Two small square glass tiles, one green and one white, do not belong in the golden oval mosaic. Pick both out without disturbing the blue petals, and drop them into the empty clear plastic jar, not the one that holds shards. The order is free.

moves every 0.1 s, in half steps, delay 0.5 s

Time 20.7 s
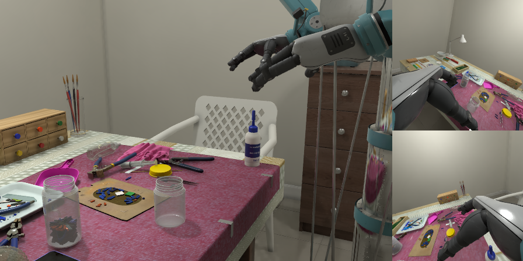C516 R534536536436557448438502578096t515488623i521606624m504606625e553460580 L537527423464558572588496548096t515512623i521394624m504394625e647494387

hold
Rm500498500
Ri498500500m500481499
Ri496500500m500456485
Ri495500500m501446462
Rm502460457
Ri498500500m502484470
Rm501496488
Rm500499494
Rm500500495
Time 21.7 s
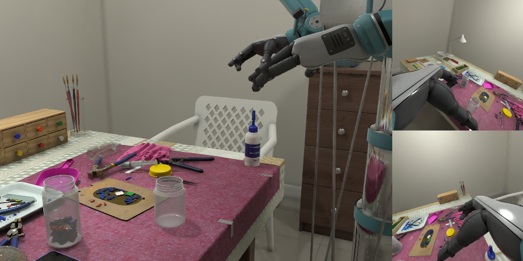C516 R534536536436557448438502578085t515488623i518605624m504571616e553460580 L537527423464558572588496548096t515512623i521394624m504394625e647494387

R497500500
R492504499497504500500
R479510500492512499500
R465516498485518497500
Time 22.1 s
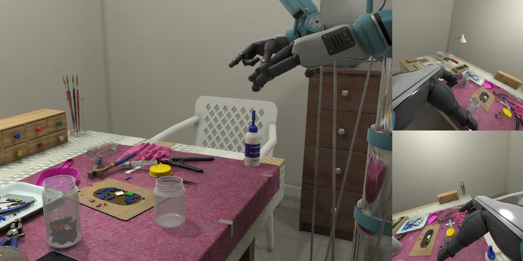C516 R534536536436557448438502578072t515488623i516605624m506544578e553460580 L537527423464558572588496548096t515512623i521394624m504394625e647494387

R451520497478526495500
R439522496472534495500
R427524496466544494500
R418524496458552493500
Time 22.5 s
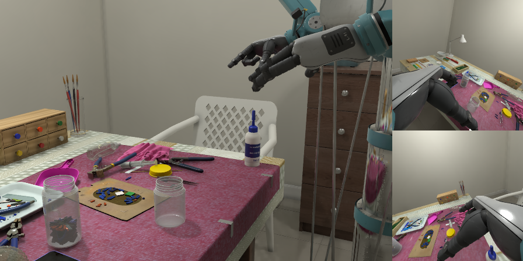C516 R533536536435556449440503580072t515488623i515606624m506544574e553460580 L537527423464558572588496548096t515512623i521394624m504394625e647494387

R411522491448560494500
R409518485438568494500
R410514479430574494500
R412510472424580493500
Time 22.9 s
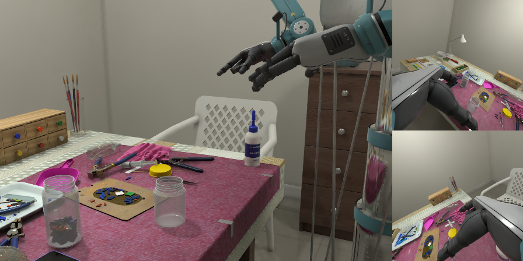C516 R521540536426550454458519589072t515488623i515606624m506544574e551462578 L537527423464559572588496548096t515512623i521394624m504394625e647494387

R419508466418586493500
R426506458413590489500
R436504452409592488500
R444498445408594486500
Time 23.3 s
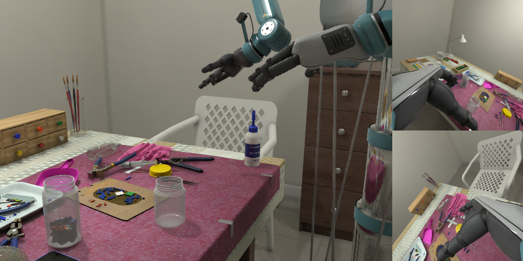C516 R502544534411538474500557582072t515488623i515606624m506544574e547464573 L537527423464559572588496548096t515512623i521394624m504394625e647494387

R448492441409594482500e481500480
R449484436409592482500e482498481
R447474437412590482500
R444464440414584481500
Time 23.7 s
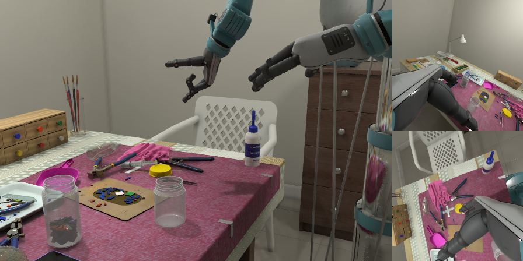C516 R485546528408538511540589521072t515488623i515606624m506544574e542466568 L537527423464559572588496548096t515512623i521394624m504394625e647494387

R442454447418578483500
R443448454423572483500
R445446462432564484500
R446446472439554486500e495498497
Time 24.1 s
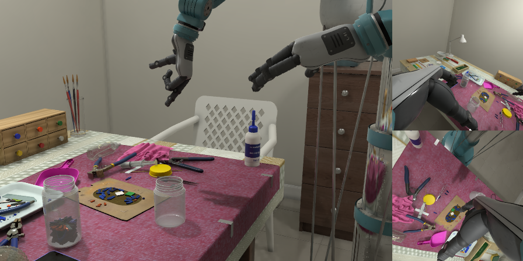C516 R474545516431564534534569436072t515488623i515606624m506544574e538466563 L537527423464558572588496548096t515512623i521394624m504394625e647494387

R452452480450544490500e494496499
R463460490461534494500
R475472492472522495500
R485484497485512497500
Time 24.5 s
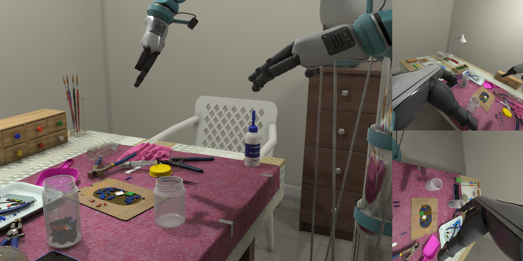C516 R463536504458589520491518402072t515488623i515606624m506544574e537467561 L537527423464559572588496548096t515512623i521394624m504394625e647494387

R494494499494504499500
hold
hold
hold
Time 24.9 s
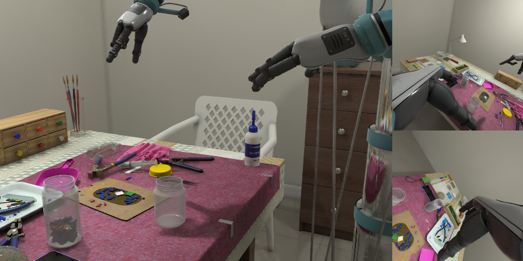C516 R454526500468595499462487408072t515488623i515606624m506544574e535467560 L537527423464559572588496548096t515512623i521394624m504394625e647494387

R500504500500500500500 L500502500
R500510500e503512497 L500510500e500508503
R500520500e503526497 L500520500e501520504
R500530500e503538497 L500530500e501532504
R500540500e503546497 L500538500e500540503
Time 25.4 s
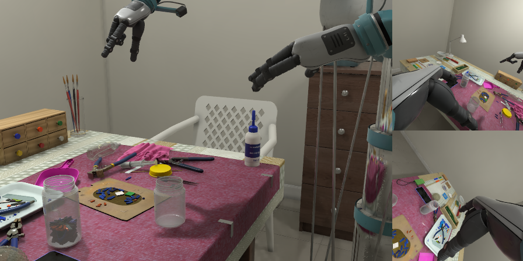C516 R453525500469595496459483411072t515488623i515606624m506544574e536467560 L537527423464558572588496548096t515512623i521394624m504394625e647494387

R500548500e503550497 L500546500e500544503
R500556500e503554495 L500554500e500544503
R500552500e503552495 L500552500e500544503
R500546500e502548499 L500546500e500544503
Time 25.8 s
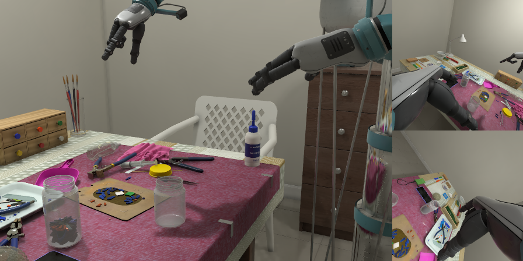C516 R453527500469595496459483411072t515488623i515606624m506544574e536470559 L537529423464558572588496548096t515512623i521394624m504394625e647496388

R500542500e500546500 L500542500e500544503
R500542500e500546500 L500542500e498544501
R500544500e500546500 L500544500e498544501
R500546500e500546500 L500546500e498544501
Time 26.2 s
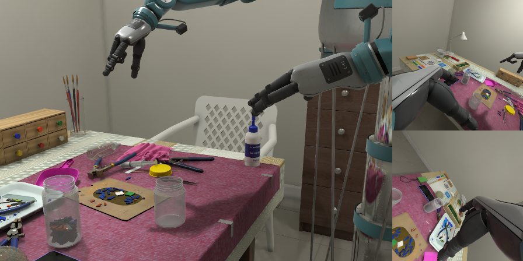C516 R453537500469595496459483411072t515488623i515606624m506544574e536480558 L537539423464559572588496548096t515512623i521394624m504394625e647505388

R500542500e500546500 L500542500e500544503
R500542500e500546500 L500542500e498542501
R500542500e498544501 L500542500e498542501
R500544500e498544501 L500544500e498542501
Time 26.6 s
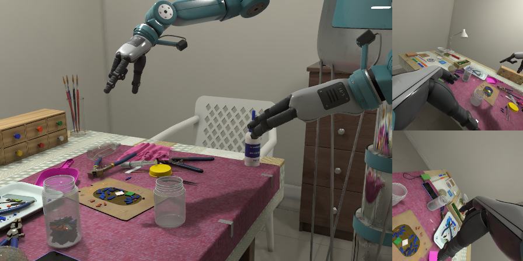C516 R453547500469595496459483411072t515488623i515606624m506544574e537490558 L537549424464559572588496548096t515512623i521394624m504394625e647514389

R500540500e498544501 L500540500e498542501
R500542500e498544501 L500540500e498542501
R500542500e498544501 L500542500e498542501
R500542500e498544501 L500544500e498542501
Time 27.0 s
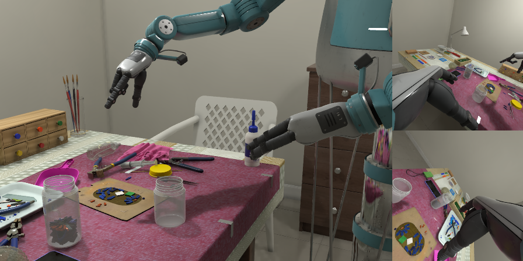C516 R453556500469595496459483411072t515488623i515606624m506544574e537500558 L537558423464558572588496548096t515512623i521394624m504394625e647523389

R500544500e498546501 L500544500e498542501
R500544500e498546501 L500544500e498542501
R500542500e500544503 L500542500e500542503
R500542500e500544503 L500542500e500540503
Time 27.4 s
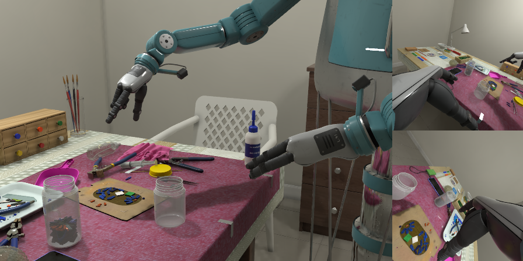C516 R453565500469595496459483411072t515488623i515606624m506544574e537509559 L537567423464558572588496548096t515512623i521394624m504394625e647532389

R500540500e500544503 L500540500e500540500
R500536500e498542504 L500536500e501540502
R500530500e498540507 L500530500e503540503
R500520500e499530506 L500520500e501530504
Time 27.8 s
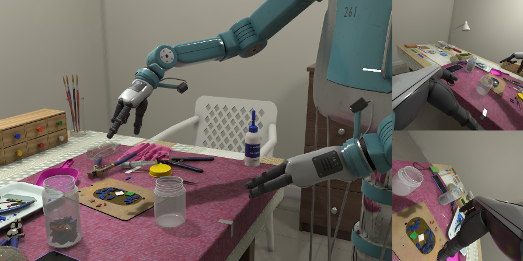C516 R453574499469595496459483411072t515488623i515606624m506544574e536519559 L537576424464559572588496548096t515512623i521394624m504394625e647541389

hold
L500502500
hold
hold
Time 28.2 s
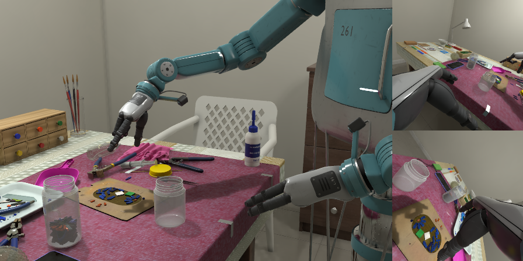C516 R453583500469595496459483411072t515488623i515606624m506544574e536528560 L537584424464558572588496548096t515512623i521394624m504394625e647549390

hold
hold
R500504500t500504501i500497501
R500510500t500509502i500491502
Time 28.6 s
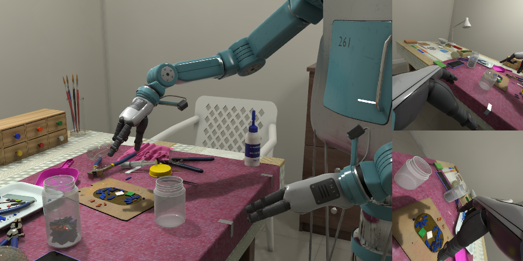C516 R453585500469595496459483411072t515488623i515606624m506544574e536532561 L537587423463558572588496548096t515512623i521394624m504394625e648553390

R500516500500500497500t500512501i500489501
R500522500t500512499i500488499
R497524500501500494500t500510495i500489492
R499524498501500492500t500510489i500488485
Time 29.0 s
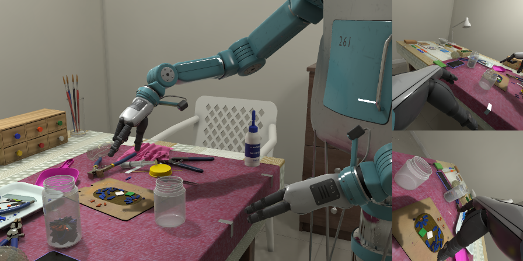C516 R453585500469595496459483411072t515488623i515605624m506544574e536532561 L537587423464558572588496548096t515512623i521394624m504394625e648553390

R497524500501500489500t500511484i500489485
R498526501503500487500t501510487i501490490
R497524500501500486500t501511492i501490496
R499526498503500485500t501510497i501494499
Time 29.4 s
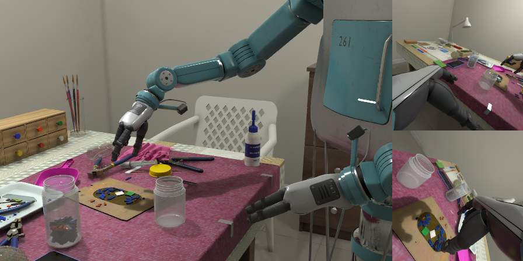C516 R453589500471596496459484410050t515503624i516590625m506544574e536533559 L537587423464559572588496548096t515512623i521394624m504394625e648553390

R499524498503500485500t500504499i500495500
R497524500503500487500t500501500i500497500
R497524500503500487500
R497526500501500486500t500501500
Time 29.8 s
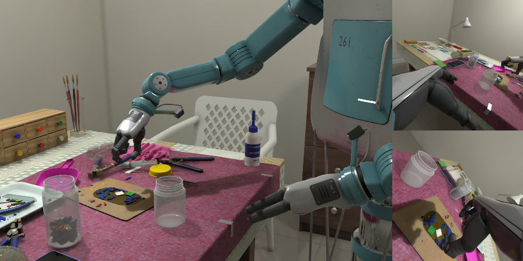C516 R453594500479598497457488410028t516517608i516575608m506544574e534534555 L537587423464559572588496548096t515512623i521394624m504394625e648553390

R497524500503500487500
R499518498502500490500t500503499i501496499m500500499
R500514500502500493500t500502500i500499500m500500501
R500510500501500494500t500503499i500498499m500499500
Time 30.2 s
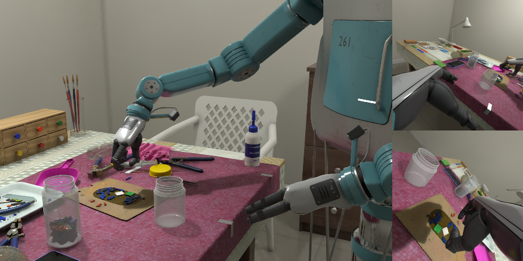C516 R453599500489599498457494410019t517523606i517568608m506544574e530534550 L537587423464559572588496548096t515512623i521394624m504394625e648553390

R498508501t501501501i500501501m500500501
hold
R500502500
hold
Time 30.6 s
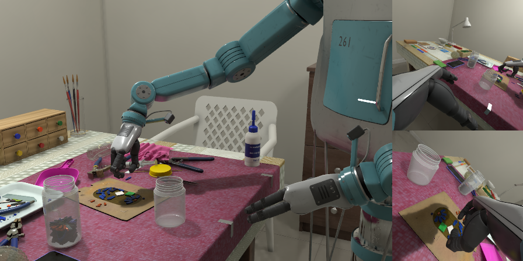C516 R453603499498600500456499410015t517525606i518566607m506544573e526534544 L537587423464559572588496548096t515512623i521394624m504394625e648553390

hold
R503514497500502500500
R506528495
R508538494500502500500
R505538496
R503534497
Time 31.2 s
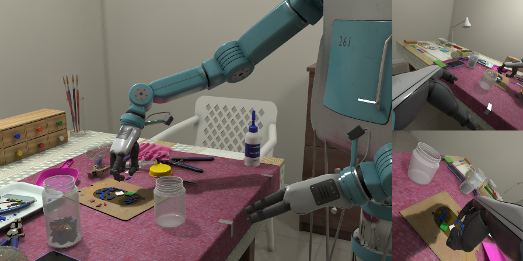C516 R453605500499600500456500410014t518526607i518567608m506544574e525534542 L537587423464558572588496548096t515512623i521394624m504394625e648553390

R499526498
R499516498
R500510500
R501506502
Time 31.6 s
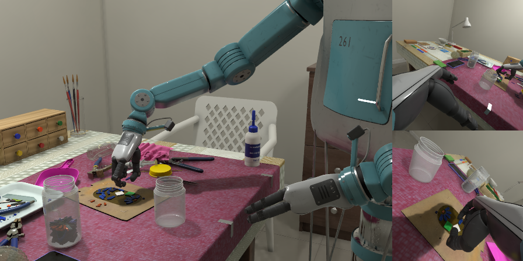C516 R454610499500600500455500411014t518526607i518567608m506544574e526535539 L537587423464559572588496548096t515512623i521394624m504394625e648553390

R500502500
hold
Rt500500499
hold
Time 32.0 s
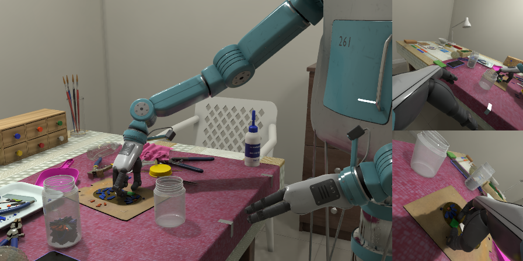C516 R454616498500600500455499411014t518526607i518567608m506544574e525536534 L537587423464559572588496548096t515512623i521394624m504394625e648553390

Rt500505500i500495500
hold
Rt500504500i501495500
Rt500502500i501494500
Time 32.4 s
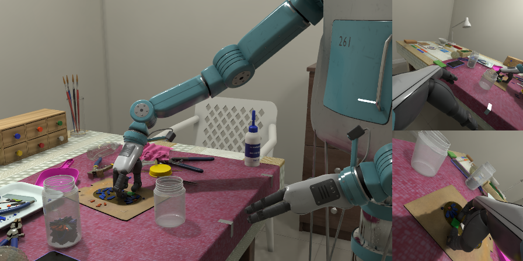C516 R454616498499600500455500411014t518526606i518567608m506544574e524536533 L537587423464558572588496548096t515512623i521394624m504394625e648553390

Rt500502500
Rt500499499i500498499m500500499
Rt500502498i500497497m500500497
hold
Rt501505498i501496498m500500497
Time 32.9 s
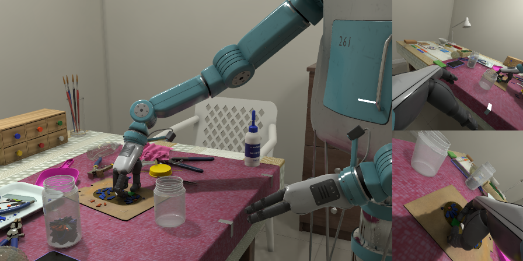C516 R454616498499600500455500411007t518531607i518562608m506544574e524536533 L537587423464558572588496548096t515512623i521394624m504394625e648553390

Ri501495498m500500497
Rt500503498m500500497
Rm500500497
hold
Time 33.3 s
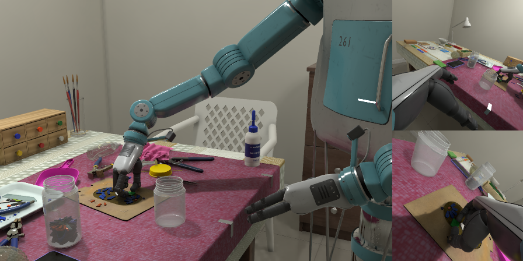C516 R454616498499600500455500411008t518530607i518561608m506544572e524536533 L537587423464559572588496548096t515512623i521394624m504394625e648553390

Rm500500497
hold
hold
hold
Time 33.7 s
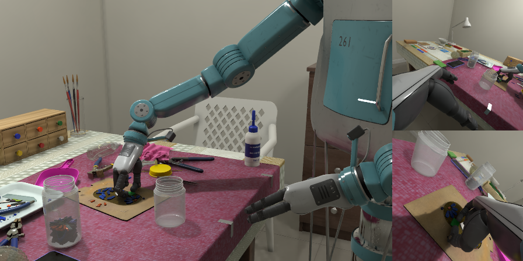C516 R454616498499600500455500411007t518531607i518561608m506544568e524536533 L537587423464558572588496548096t515512623i521394624m504394625e648553390

hold
hold
hold
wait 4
R500494500
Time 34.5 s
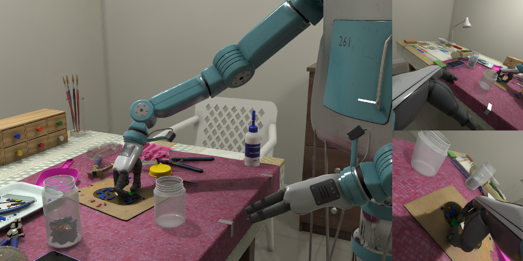C516 R454616498499600500455500411007t518531607i518561608m506544565e524536533 L537587423464558572588496548096t515512623i521394624m504394625e648553390

R500486500
R500474500500502500500
R503462497
R506444495497504503500
R511428488494508505500
R517416480492512506500
R527412470492514509500
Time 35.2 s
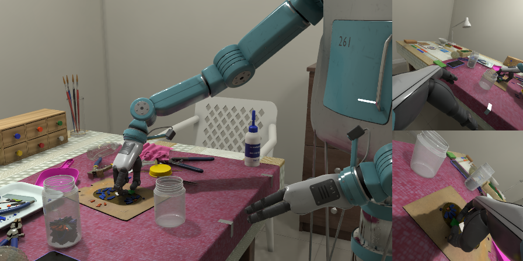C516 R454614498499600500455500411007t518531607i518561608m506544565e525536535 L537587423464558572588496548096t515512623i521394624m504394625e648553390

R539418457489516512500
R548430445485520513500
R554448434485520513500
R561466426487520513500
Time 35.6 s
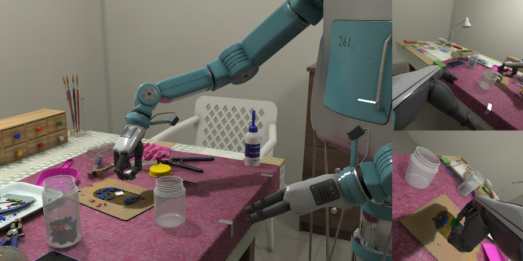C516 R456601497497600498451496413007t518531607i518561608m506544565e529535545 L537587423464558572588496548096t515512623i521394624m504394625e648553390

R564486421487520513500
R564504423488518510500
R554516434491512508500
R543522446497506505500
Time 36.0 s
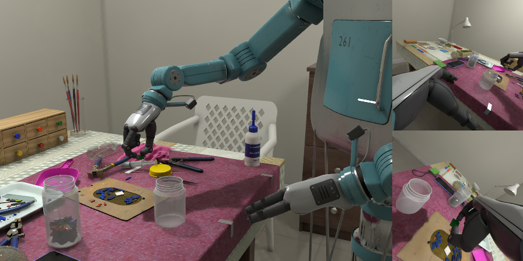C516 R464585487487599491441485421007t518531607i518561608m506544565e536535557 L537587423464558572588496548096t515512623i521394624m504394625e648553390

R532520460
R521516472
R511510485500500500500
hold
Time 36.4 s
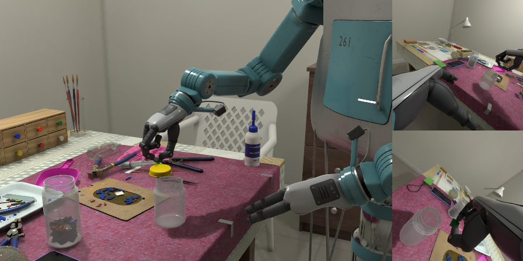C516 R477583471478596485433473431007t518531607i518561608m506544565e547545553 L537587423464558572588496548096t515512623i521394624m504394625e648553390

hold
hold
Rt499501499i500497499
Rt500501500i500499500
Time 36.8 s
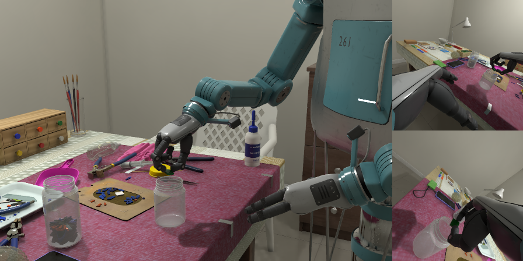C516 R483587463476596485432472432007t518531607i518561608m506544565e553551545 L537587423464558572588496548096t515512623i521394624m504394625e648553390

Rt500499500i500501500
Rt500498500i500502499
Rt500497500i500503500
Rt499496500i499505500m500500504
Rm500500506
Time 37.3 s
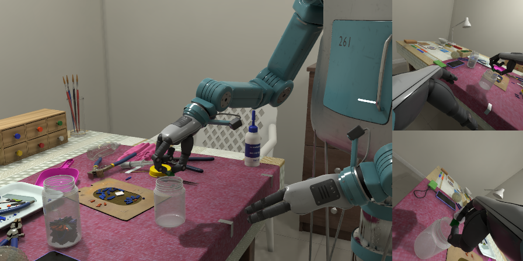C516 R483587463476596485432472432007t518531607i518562609m506544565e554552545 L537587423464558572588496548096t515512623i521394624m504394625e648553390

Rm500500506
Rm500500504
Rm500500503
R495496507500502500500i500500499
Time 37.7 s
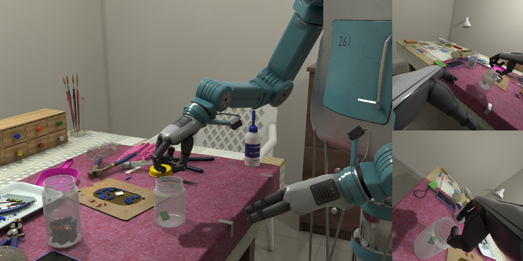C516 R483587463476596485432472432011t518528607i518564608m506544566e554552545 L537587423464558572588496548096t515512623i521394624m504394625e648553390

R484490518500506500500
R469486534501510502500
R455488548500514503500
R444496560500518503500
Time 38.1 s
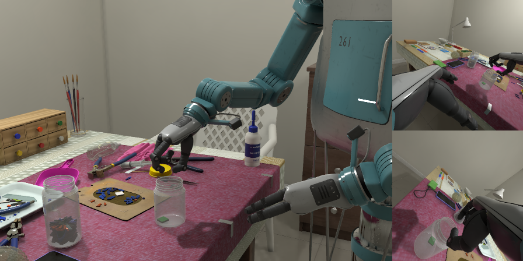C516 R483587463476596485432472432015t517526607i517567608m506544573e554552545 L537587423464558572588496548096t515512623i521394624m504394625e648553390

R439504567501520502500
R436512570503518503500
R434522571503518503500
R436530570503516500500
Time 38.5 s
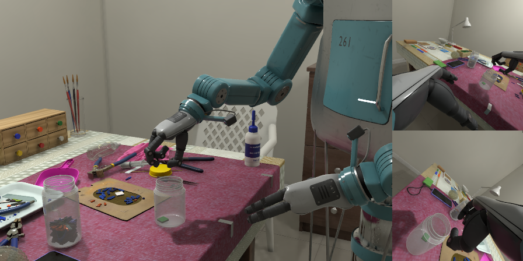C516 R478585468474596486429471436015t517526607i517567607m506544574e553551546 L537587423464558572588496548096t515512623i521394624m504394625e648553390

R437536565503514495500
R442542559504512486500
R449546551505508478500
R460546539507506474500
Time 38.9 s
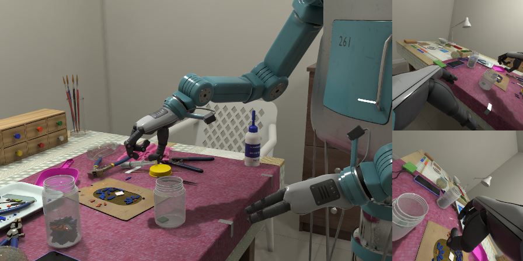C516 R465586482471595491421471446015t517526607i517567607m506544574e551549549 L537587423464558572588496548096t515512623i521394624m504394625e648553390

R471540527505504472500
R483534514504502476500
R491526505503500482500
R496520501503500487500
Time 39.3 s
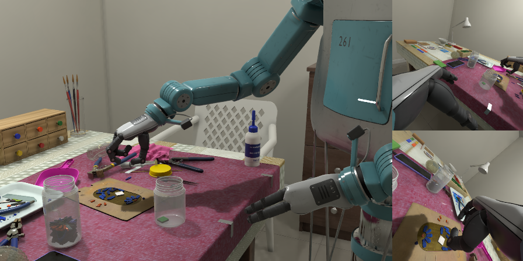C516 R452595496477597495415478453015t517526607i517567607m506544574e545545550 L537587423464559572588496548096t515512623i521394624m504394625e648553390

R498512501
R500508500500500497500
hold
hold
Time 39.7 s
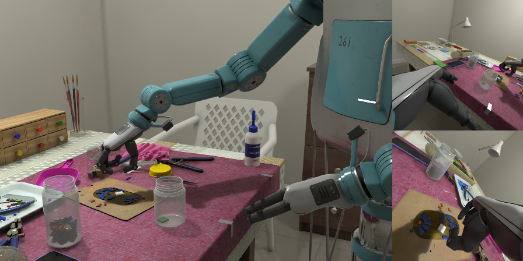C516 R448603501495600499411495454015t517526607i517567607m506544574e534540545 L537587423464559572588496548096t515512623i521394624m504394625e648553390

hold
R502512496500498500500
R504526492
R504534492500498500500
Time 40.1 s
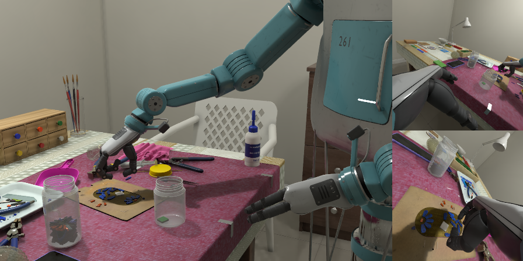C516 R447606501500600500411500454015t517526607i517567607m506544574e532540542 L537587423464558572588496548096t515512623i521394624m504394625e648553390

R503536495
R502532496
R502524499
R500516500
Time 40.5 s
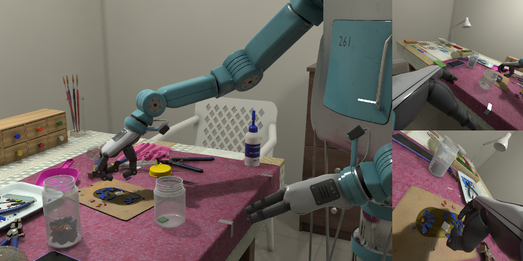C516 R448607500500600500412500453015t517526607i517567607m506544574e531540542 L537587423464559572588496548096t515512623i521394624m504394625e648553390

R500510500
R500504500
hold
hold
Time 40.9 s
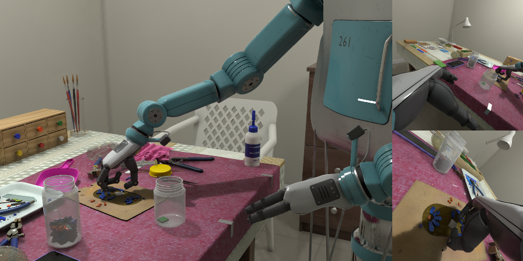C516 R448614499500600500412500453015t517526607i517567607m506544574e531541537 L537587423464559572588496548096t515512623i521394624m504394625e648553390

hold
Rt501505500i501495500
hold
Ri500495500
Ri500495500
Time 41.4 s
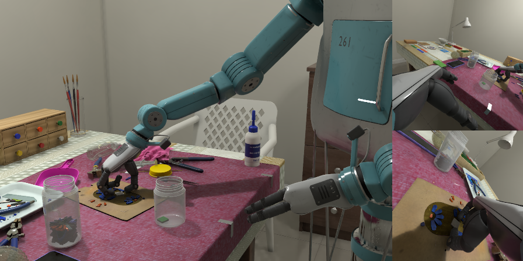C516 R448616499500600500412500453015t517526607i517567607m506544574e531541536 L537587423464558572588496548096t515512623i521394624m504394625e648553390

Rt500502500i501495501
R500500500500498500500t499498499i500499499
Rt500501498i501498498m500500498
Rt500502498m500500497
Rt500504499i500497499m500500497
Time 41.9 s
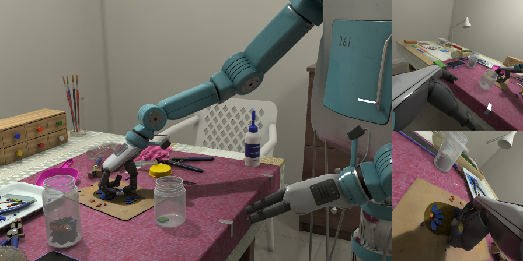C516 R448616499500600500412500453007t518531607i518562608m506544574e531541536 L537587423464558572588496548096t515512623i521394624m504394625e648553390

Rm500500497
Rt500503499m500500497
Rm500500497
Ri501495498m500500497
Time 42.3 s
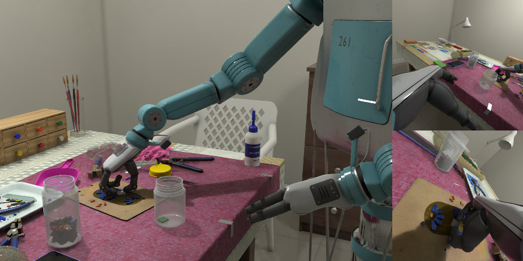C516 R448616499500600500412500452008t518530606i518561608m506544573e531541536 L537587423464559572588496548096t515512623i521394624m504394625e648553390

hold
Rm500500497
R500496500
R500488500
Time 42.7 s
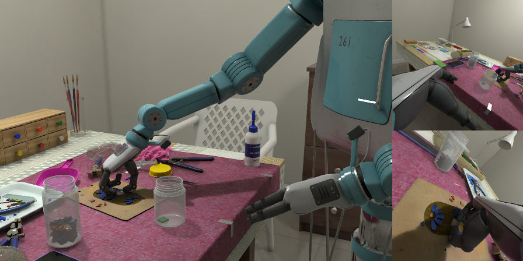C516 R448616499500600500412500452007t518531607i518561608m506544569e531541536 L537587423464558572588496548096t515512623i521394624m504394625e648553390

R500478500
R502466499500500503500
R508448494498500504500
R512430490497498505500
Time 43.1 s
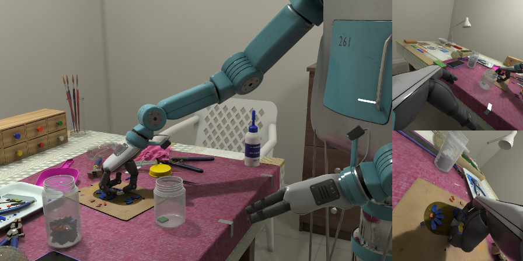C516 R448616499500600500412500452007t518531607i518561608m506544565e531541536 L537587423464558572588496548096t515512623i521394624m504394625e648553390

R520418481495496507500
R530412470493496511500e521494547
R543416458492496512500
R556428445490494513500
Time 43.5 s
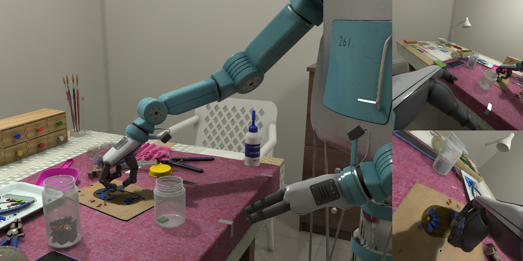C516 R448610499499600500412499452007t518531607i518561608m506544564e532541539 L537587423464558572588496548096t515512623i521394624m504394625e648553390

R564446436492494515500
R570464428490494516500
R573484426490494513500
R575502424492494512500
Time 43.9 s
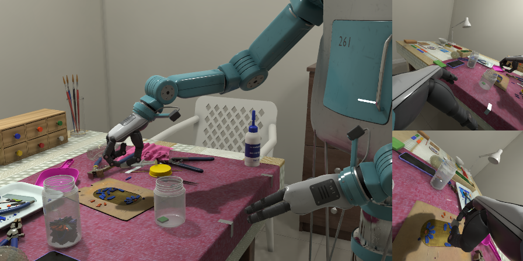C516 R453593494492600496414491450007t518531607i518561608m506544564e536540548 L537587423464558572588496548096t515512623i521394624m504394625e648553390

R569514429495496509500
R558520438497496505500
R544522453497498503500
R530520467
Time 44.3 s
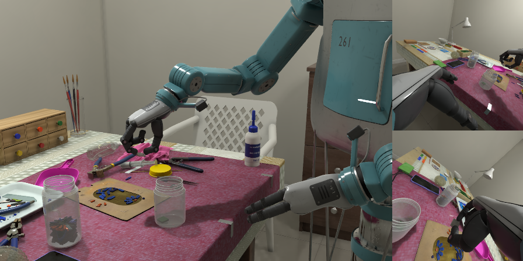C516 R467582480481598489417478448007t518531607i518561608m506544564e544544551 L537587423464558572588496548096t515512623i521394624m504394625e648553390

R519512482
hold
hold
hold
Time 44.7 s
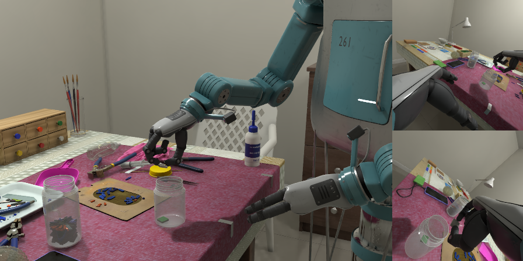C516 R480585466476596485421472446007t518531607i518561608m506544564e554552545 L537587423464558572588496548096t515512623i521394624m504394625e648553390

Rt500502499i500497499m500501500
Rt500501500i500499500m500501500
Rt500499500i500501500m500499500
Rt500498500i500502500m500499500
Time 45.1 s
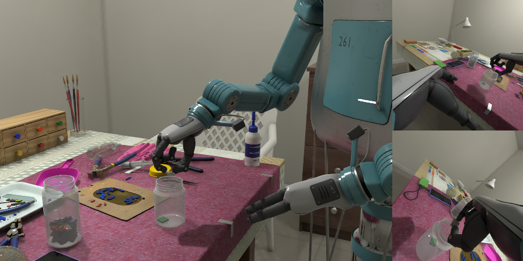C516 R483587463476596484420471447007t518531607i518561608m506544564e557554542 L537587423464558572588496548096t515512623i521394624m504394625e648553390

Rt500497500i500503500
Rt499493500i499508499m500500504
Rt499495500m500500506
Rm500500506
Rt500500499i500501500m500500505
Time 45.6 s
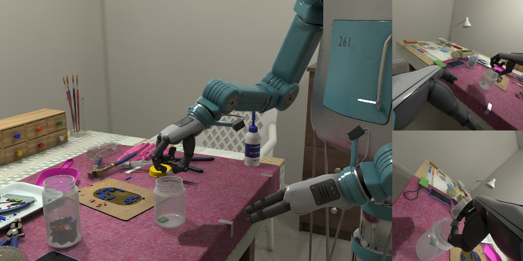C516 R483587463476596484420471447007t518530607i518561608m506544564e557554542 L537587423464558572588496548096t515512623i521394624m504394625e648553390

Rm500500504
R500496500
R498478501
R494456505
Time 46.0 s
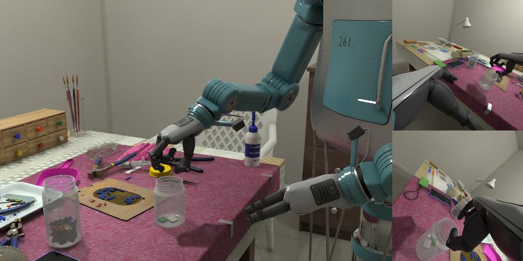C516 R483587463476596484420471447017t517524607i517568608m507543568e557554542 L537587423464558572588496548096t515512623i521394624m504394625e648553390

R482432515
R471418527
R458418537
R452430543
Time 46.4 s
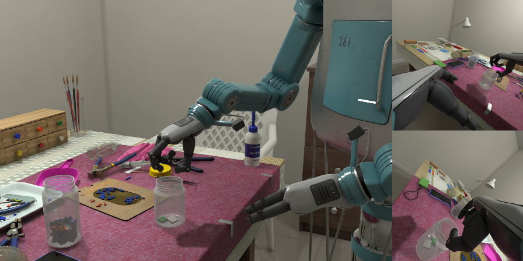C516 R483587463476596484420471447017t517524606i517570608m506543574e557554542 L537587423464558572588496548096t515512623i521394624m504394625e648553390

R455450540
R466468531
R482486515
hold
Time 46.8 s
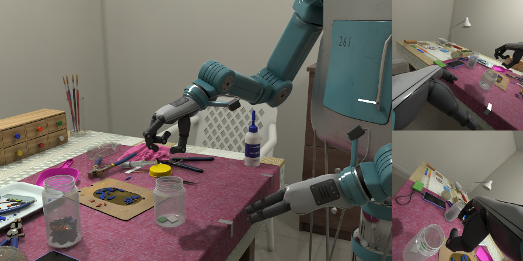C516 R480574466475596484421471447017t517524606i517569608m506543574e552551545 L537587423464558572588496548096t515512623i521394624m504394625e648553390

R500500500501500502500
hold
hold
hold
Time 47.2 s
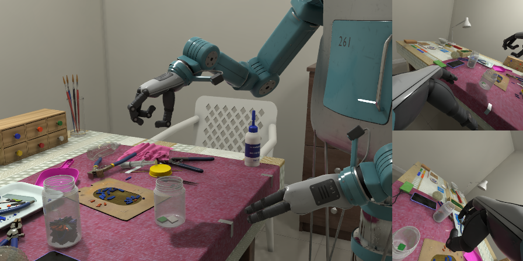C516 R471563474476596484421471447017t517524606i517569608m506543574e544545550 L537587423464558572588496548096t515512623i521394624m504394625e648553390

hold
hold
hold
hold
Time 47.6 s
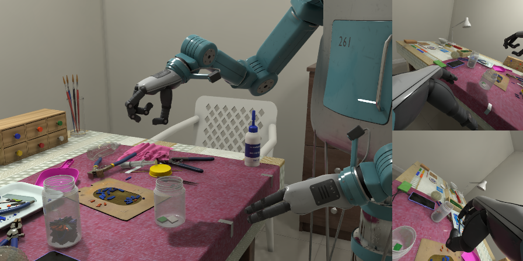C516 R470562474475596484421471447017t517524606i517569608m506543574e543545550 L537587423464559572588496548096t515512623i521394624m504394625e648553390

hold
hold
hold
hold
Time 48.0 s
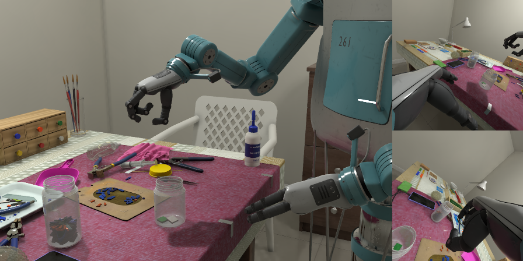C516 R470562474475596485421471447017t517524606i517569608m506543574e544545550 L537587423464558572588496548096t515512623i521394624m504394625e648553390

hold
hold
hold
hold
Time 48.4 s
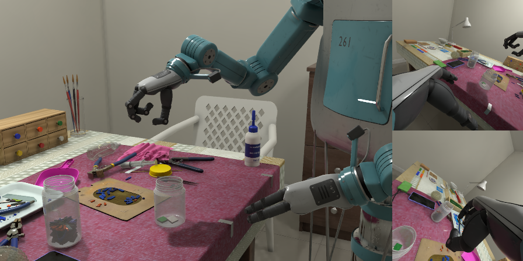C516 R470562474475596485421471447017t517524606i517569608m506543574e544545550 L537587423464558572588496548096t515512623i521394624m504394625e648553390

done
